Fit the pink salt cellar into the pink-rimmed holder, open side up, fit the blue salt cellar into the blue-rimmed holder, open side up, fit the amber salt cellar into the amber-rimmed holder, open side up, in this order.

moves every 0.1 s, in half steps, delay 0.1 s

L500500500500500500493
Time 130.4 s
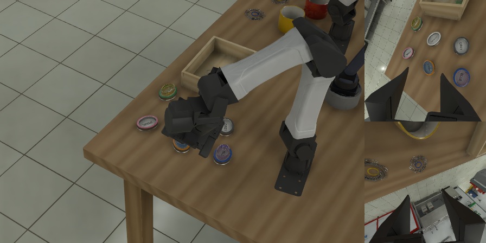C545 R573769680445583493452462421075 L509770523475581553588541478075

L502502499497506500500
L506508498493516500500
L513514493485530503500
L519518492479548508500
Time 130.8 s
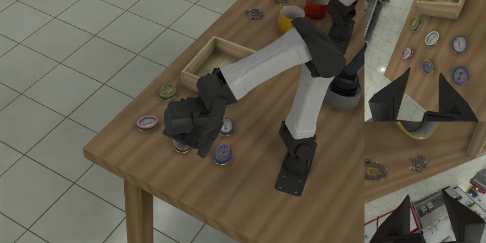C545 R573769680445583493452462421075 L511772523479583552586541471068

L527520490474562511500
L531522488469572512500
L533520488466576514500
L532516487464578518500
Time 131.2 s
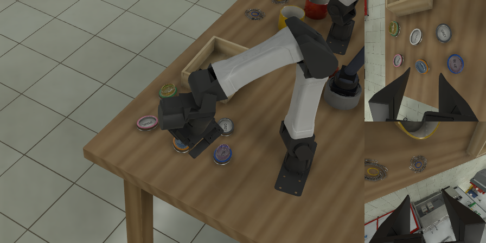C545 R573769680445583493452462421075 L516775521491590543565538434068

L536518484465578520500
L538522485466580517500
L541524485464580516500
L545526487465578513500
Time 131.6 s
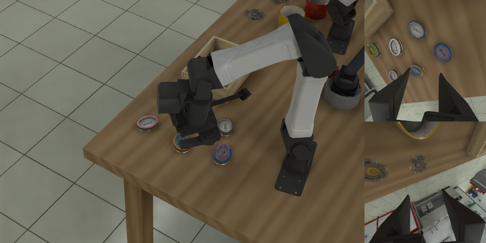C545 R573769680445583493452462421075 L522779519498596527523527406068

L544526486467576512500
L538526485469572512500
L530524486474560511500
L522520489480544510500
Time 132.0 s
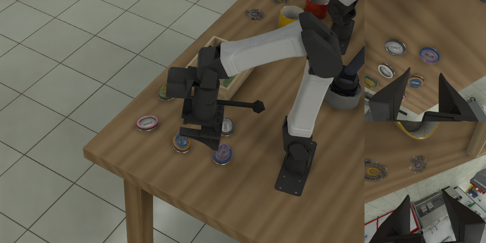C545 R573769680445583493452462421075 L529784516499600510481509402068

L515514494487530507500
L509510496492518503500
L506506498495512503500
hold
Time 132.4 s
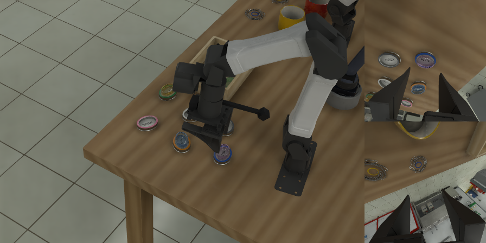C545 R573769680445583493452462421075 L530785516498600504468503405068

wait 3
L502502499498502501500
hold
hold
L506514498500500497500
L510528497501500494500
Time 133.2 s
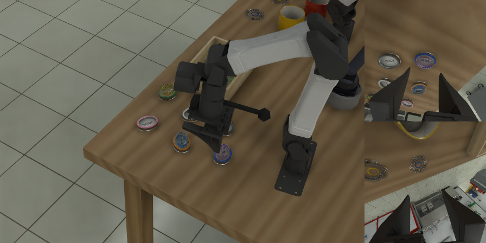C545 R573769680445583493452462421075 L531786516498600504468503405068

L513538498503500493500
L513542498
L512538499
L509534499500500497500
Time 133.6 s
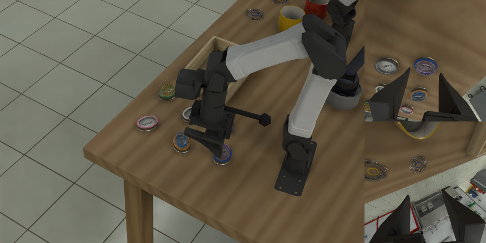C545 R573769680445583493452462421075 L533791515500600505468504405068

L506526501
L506520501
hold
hold
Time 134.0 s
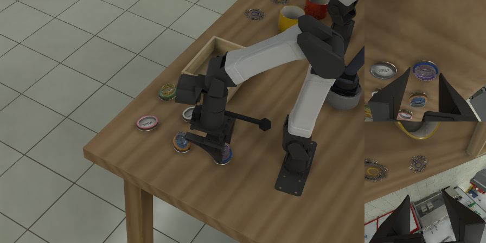C545 R573769680445583493452462421075 L533794515500600505468504405068

hold
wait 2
L503506500500500497476
hold
hold
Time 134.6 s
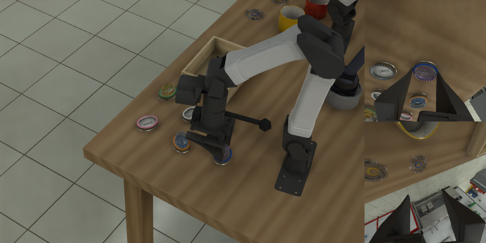C545 R573769680445583493452462421075 L533794515501600504468504405047

L501506502502500499495
L500496503
L497480502500500503500
L490460503501502504500
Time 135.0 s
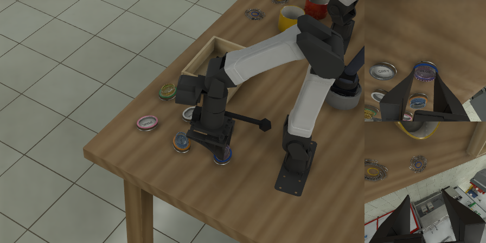C545 R573769680445583493452462421075 L533794515501600504468504406047

L481440508501506504500
L459436522502516503500
L430446540503528500500
L406468555502538499500
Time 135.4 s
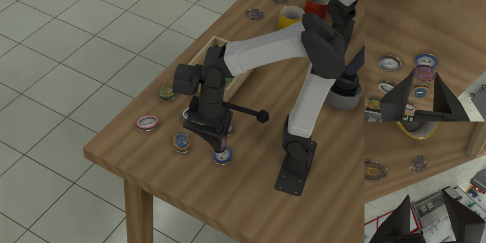C545 R573769680445583493452462421075 L528785518500600505461505408047

L393488564500544497500
L390498566502546499500
L384504565503548500500
L383508564503548500500
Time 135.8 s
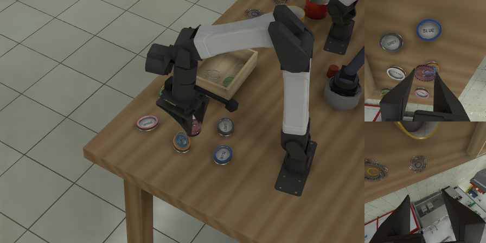C545 R573769680445583493452462421075 L509783528502600505439505421047

L385508563503548500500
L395514560502544499500
L411520554502538499500
L430526543502532499500
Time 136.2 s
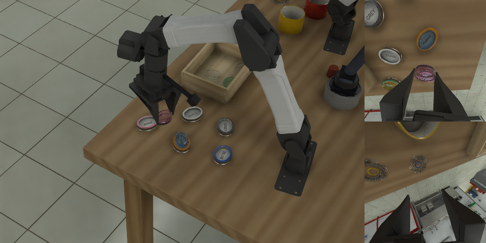C545 R573769680445583493452462421075 L491785538502600506421505439047

L450526530502522499500
L468522520502516499500
L480516514
L488510511
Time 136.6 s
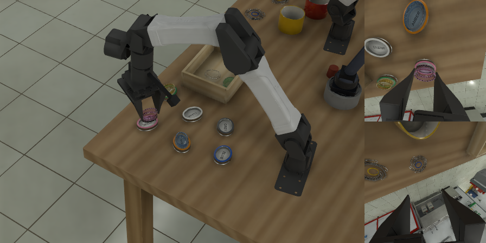C545 R573769680445583493452462421075 L484788541503600506415505447047

hold
L497504507
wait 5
L502514506500504497500
L502522506
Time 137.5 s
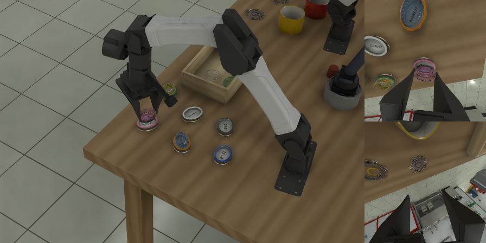C545 R573769680445583493452462421075 L483789542502600506415505448047

L503526505500504497500
L503526505
L506528505
L505528504
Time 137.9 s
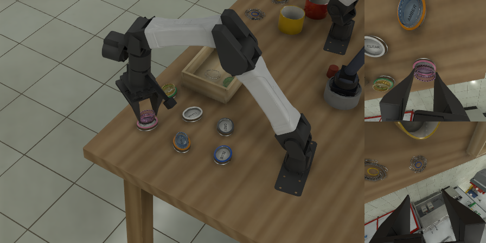C545 R573769680445583493452462421075 L483791542503600506415505448047

L505528504
L506526505
L506526505
L505524504
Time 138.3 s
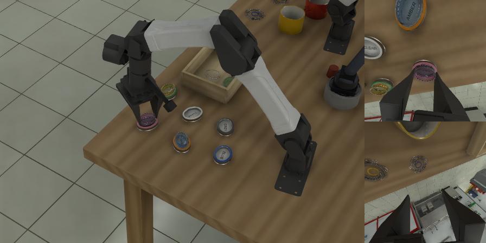C545 R573769680445583493452462421075 L483794542503600506414505449047

L505520504
hold
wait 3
L505516504501502494521
hold
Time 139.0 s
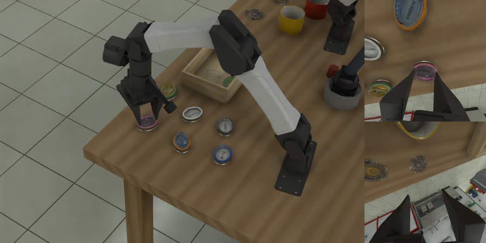C545 R573769680445583493452462421075 L483795542503600506414505449047

hold
L502512503500502497500
L500496503500502500500
L498468504500500503500
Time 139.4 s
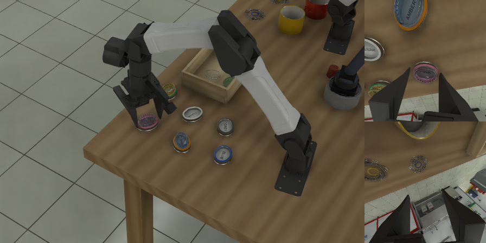C545 R573769680445583493452462421075 L483795542504600506414506449068

L501440494501490504500
L508420484499470506500
L523422477497450507500
L533442467497430507500
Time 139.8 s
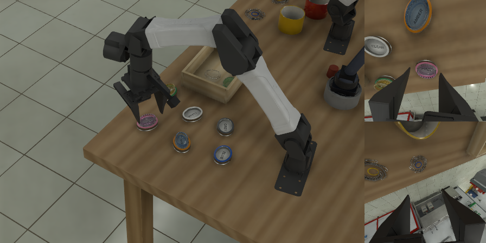C545 R573769680445583493452462421075 L486787540503600505422506438068

L543464460498420504500
L553484457497416500500
L556494458497414500500
L553498457497414500500
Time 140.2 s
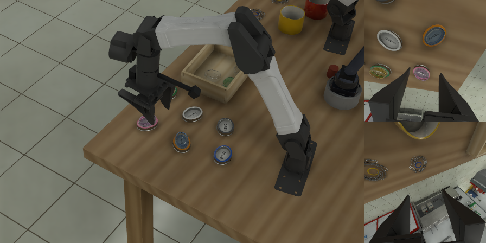C545 R573769680445583493452462421075 L493783534500600504460504409068

L549500458496416501500
L545504460497422502500
L538510468497434502500
L529514475498450501500
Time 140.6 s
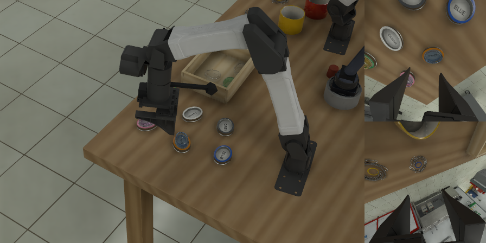C545 R573769680445583493452462421075 L501785528499600502504502400068

L519514482498466501500
L513512488498478501500
L509506491
hold
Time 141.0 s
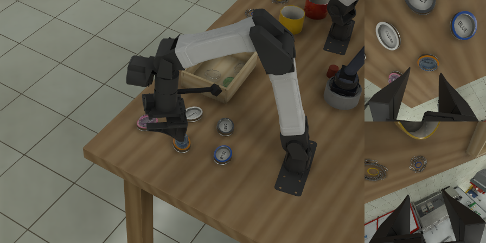C545 R573769680445583493452462421075 L504787526499600501519501402068

L501498494500496503500
hold
hold
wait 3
L503508493501500504500
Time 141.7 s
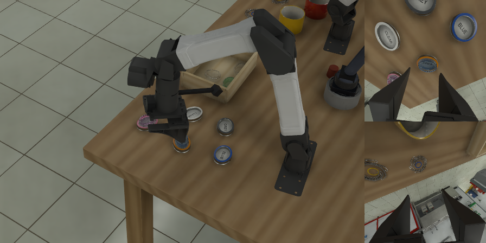C545 R573769680445583493452462421075 L504787526499600501520501402068

L509520491502502503500
L510532490503502500500
L507538493500502497500
L502532496
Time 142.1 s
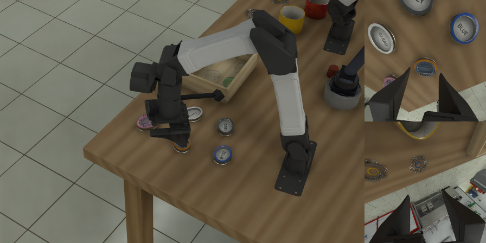C545 R573769680445583493452462421075 L506792525499600502519502402068

L503526498
L506520498
L506516498
hold
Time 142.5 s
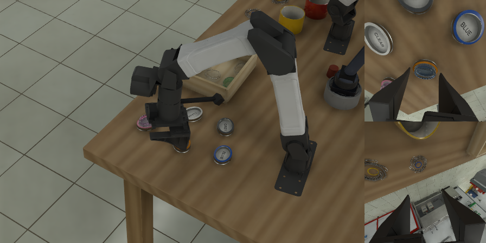C545 R573769680445583493452462421075 L505794525498600502519502402068

hold
hold
L503510498500500497475
hold
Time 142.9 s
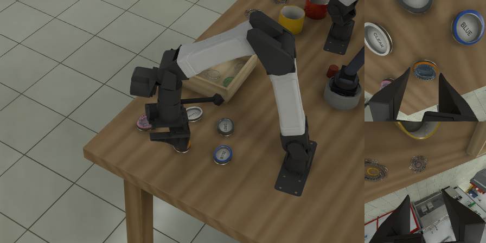C545 R573769680445583493452462421075 L505794525499600502519502402055

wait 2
L502500499500500500500
L498484501501500502495
L498464501501500504500
L497442500501502504500
L516432491501512504500
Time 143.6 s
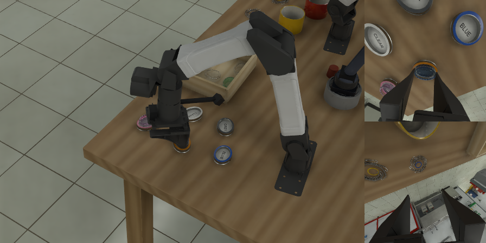C545 R573769680445583493452462421075 L506792525499600502518502402047

L552436480502530503500
L583452472502548503500
L603474466503558505500
L605496464504556502500
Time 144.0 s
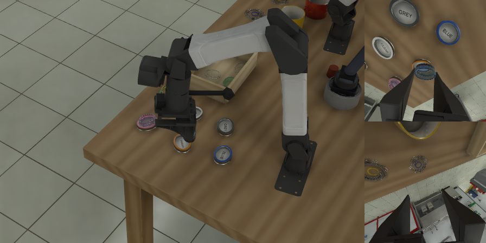C545 R573769680445583493452462421075 L514783522497600503500503400047

L596512469503550500500
L574520477503538500500
L550522484501526502500
L529518489501514502500
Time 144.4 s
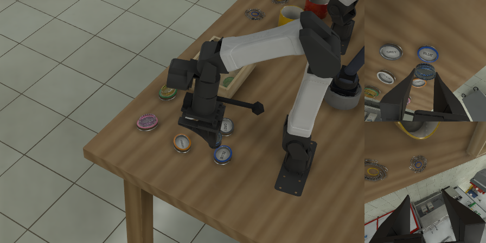C545 R573769680445583493452462421075 L529785517498600505472504404047

L515514494501508502500
L510510497
hold
hold
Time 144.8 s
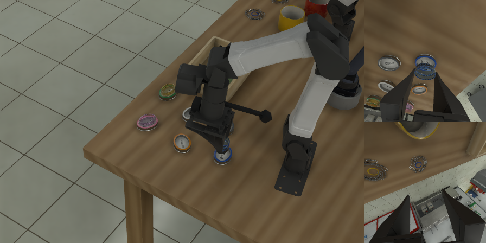C545 R573769680445583493452462421075 L532787516498600505468504405047

hold
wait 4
L503510500500502500500
L506518501497500500500
L506522501
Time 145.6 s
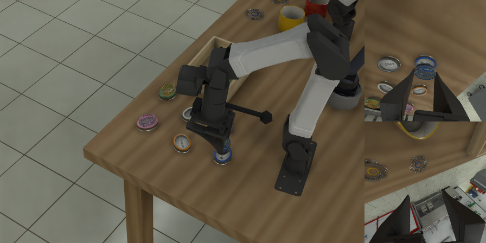C545 R573769680445583493452462421075 L532788516498600504468503405047

L504524499
L503524500499500498500
L503524500
L503524500
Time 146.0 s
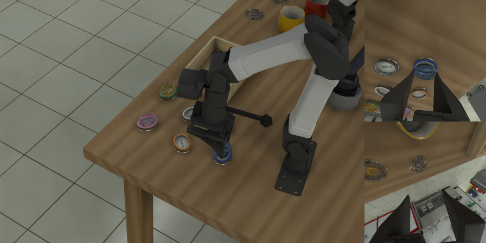C545 R573769680445583493452462421075 L533792516498600504468503405047

L503522500
L503520500
L503518500
hold
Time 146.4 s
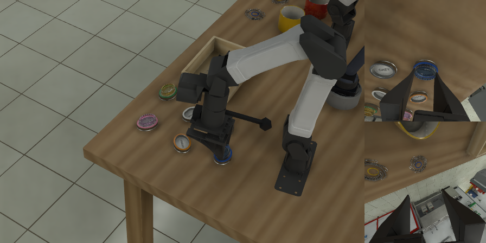C545 R573769680445583493452462421075 L533794516498600504468503405047

L503512500
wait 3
L503512500499500498521
hold
hold
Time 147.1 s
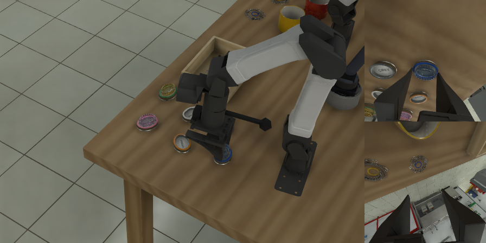C545 R573769680445583493452462421075 L533794516499600504468503405068

hold
L503498500
L500476500500500503500
L489450513502502506500
L473426539507504513500
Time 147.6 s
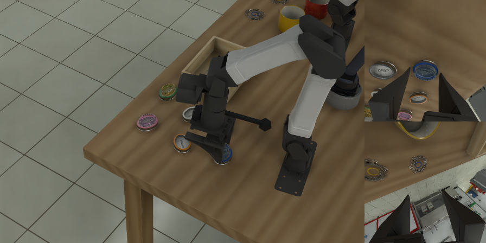C545 R573769680445583493452462421075 L533793516499600504468503405068

L451430569511508519500
L438454599515512524500
L432478615516516526500
L428494623517518527500
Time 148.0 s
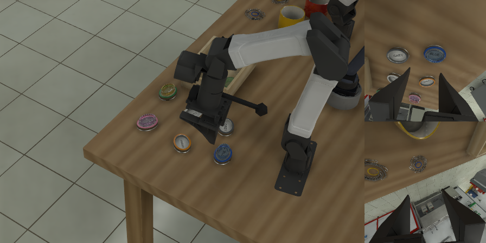C545 R573769680445583493452462421075 L525784527489599510462505407068

L424500623515518528500
L421500623517516530500
L418500623518516532500
L416502624518516532500
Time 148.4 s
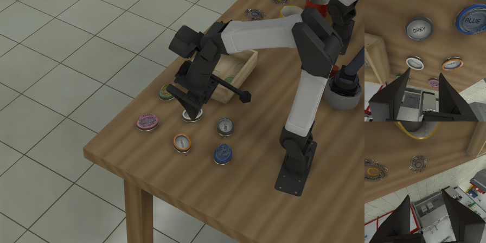C545 R573769680445583493452462421075 L513784547475595521452506412068

L420506619518518532500
L426514610514518530500
L440520587510514525500
L455522561507510517500
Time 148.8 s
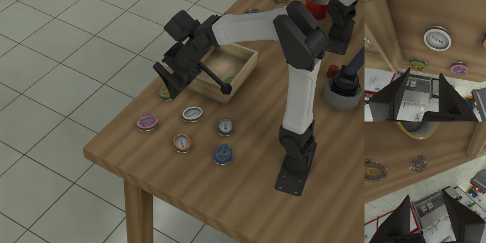C545 R573769680445583493452462421075 L501786565462587532442505418068

L472518540505506511500
L480512524503504508500
L486506518
hold
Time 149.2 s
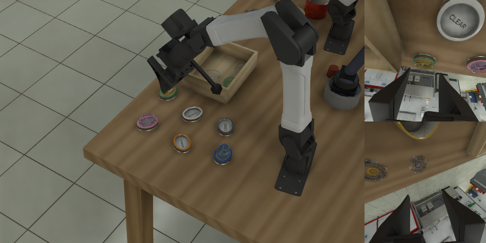C545 R573769680445583493452462421075 L497789572459584536440505420068

hold
hold
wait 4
L494514512501504502500
L496528515
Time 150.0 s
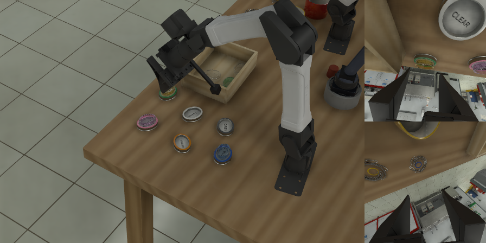C545 R573769680445583493452462421075 L497789572459584536439505421068

L497536517502504499500
L499538513
L502534506
L504528502499502498500
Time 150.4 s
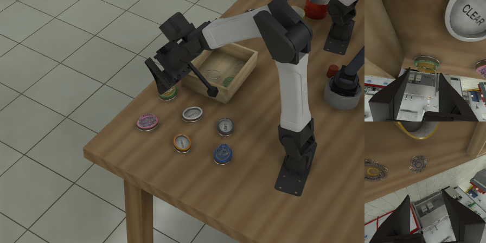C545 R573769680445583493452462421075 L495793574459583538439505421068

hold
hold
hold
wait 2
L504512502499502498476
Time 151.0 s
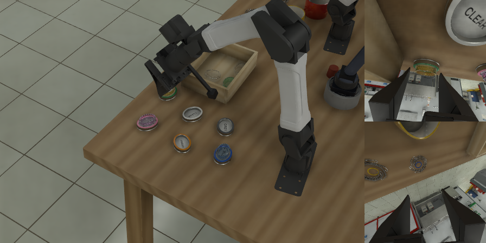C545 R573769680445583493452462421075 L496794574459583538439505421068

hold
hold
L505512504499502498495
L502500503500502500500
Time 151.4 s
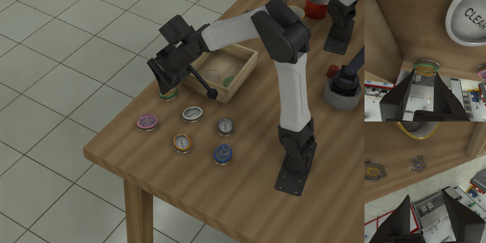C545 R573769680445583493452462421075 L496794574459583538439505421047

L497478502501502502500
L495456496502496503500
L493432487502490503500
L499426461501478504500
L507438421500458503500
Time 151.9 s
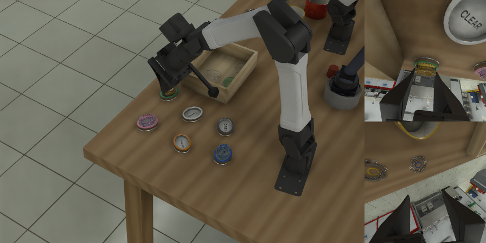C545 R573769680445583493452462421075 L496790572459584536441505419047

L515456386500442503500
L523478368498434501500
L532498359497432500500
L535508360496430498500
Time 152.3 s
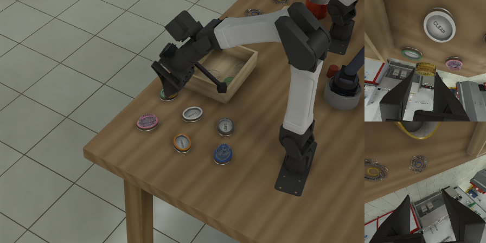C545 R573769680445583493452462421075 L498783555448583520469504405047

L534512365497434500500
L527514380498440501500
L522516403500452500500
L517518431500466500500
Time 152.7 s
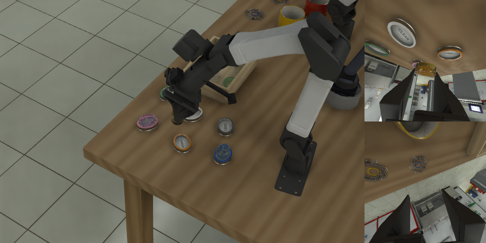C545 R573769680445583493452462421075 L502785533444583499506503400047

L515518455500478500500
L509512471498486501500
L503506483500492503500
hold
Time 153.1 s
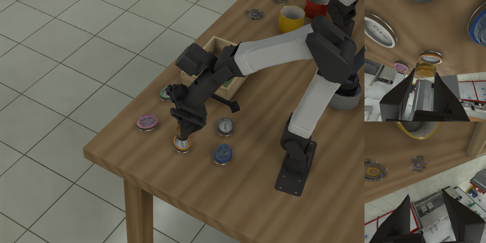C545 R573769680445583493452462421075 L505789526446584492518502402047

hold
hold
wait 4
L498506494501500502500
L500516493501502502500
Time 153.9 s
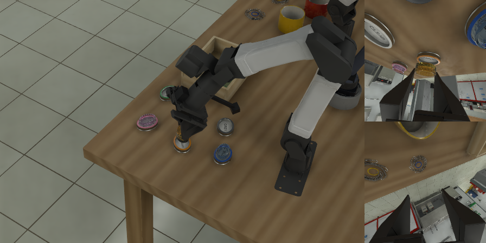C545 R573769680445583493452462421075 L505789525446584492518502402047

L500522493500502500500
L501522494500502500500
L499520496
L499522496
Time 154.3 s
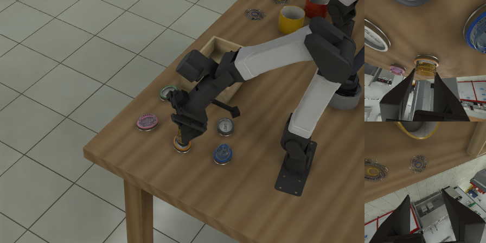C545 R573769680445583493452462421075 L505792524446584493517502402047

L500524497
L500522500
L502520499
L500518497
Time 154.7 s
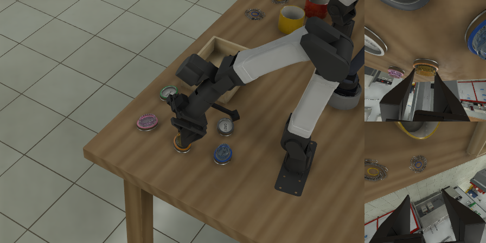C545 R573769680445583493452462421075 L505795524446584492517502402047

hold
hold
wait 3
L506514498499500496528
hold
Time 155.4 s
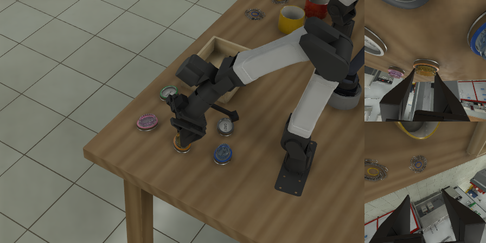C545 R573769680445583493452462421075 L504795524445583493517503402048

hold
hold
L502492499500500500500
L497462502501500504500
L504428502502500506500
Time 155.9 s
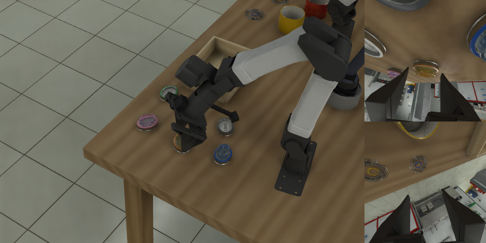C545 R573769680445583493452462421075 L505795524446584492517502401075

L514394500
L531386495
L550402491
L556428489
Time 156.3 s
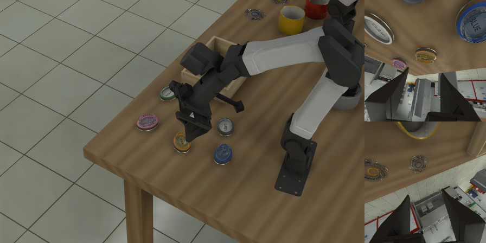C545 R573769680445583493452462421075 L509780524444582493517503401075

L550450491
L535464494
L520472498
L512478499
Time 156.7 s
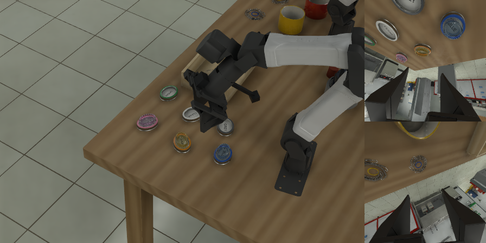C545 R573769680445583493452462421075 L517773522444583493516503401075

hold
hold
hold
hold
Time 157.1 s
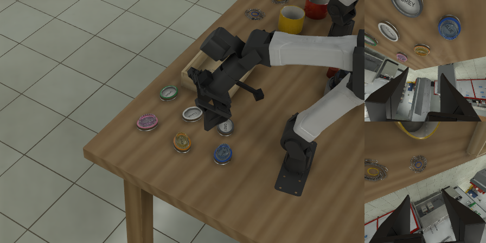C545 R573769680445583493452462421075 L518772522444583493516503401075

hold
hold
hold
hold
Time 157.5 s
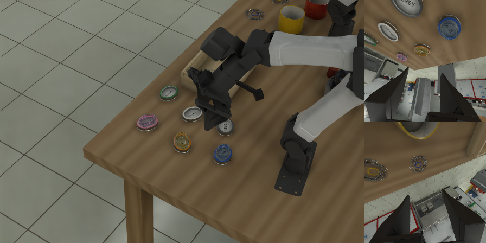C545 R573769680445583493452462421075 L518772522444583493516503401075

hold
hold
hold
hold
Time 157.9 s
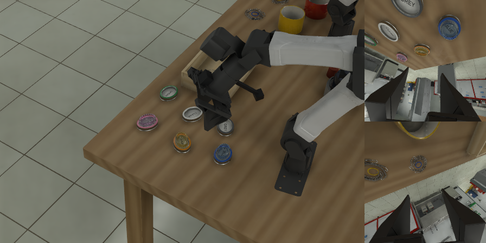C545 R573769680445583493452462421075 L518772522444583493516503401075

done
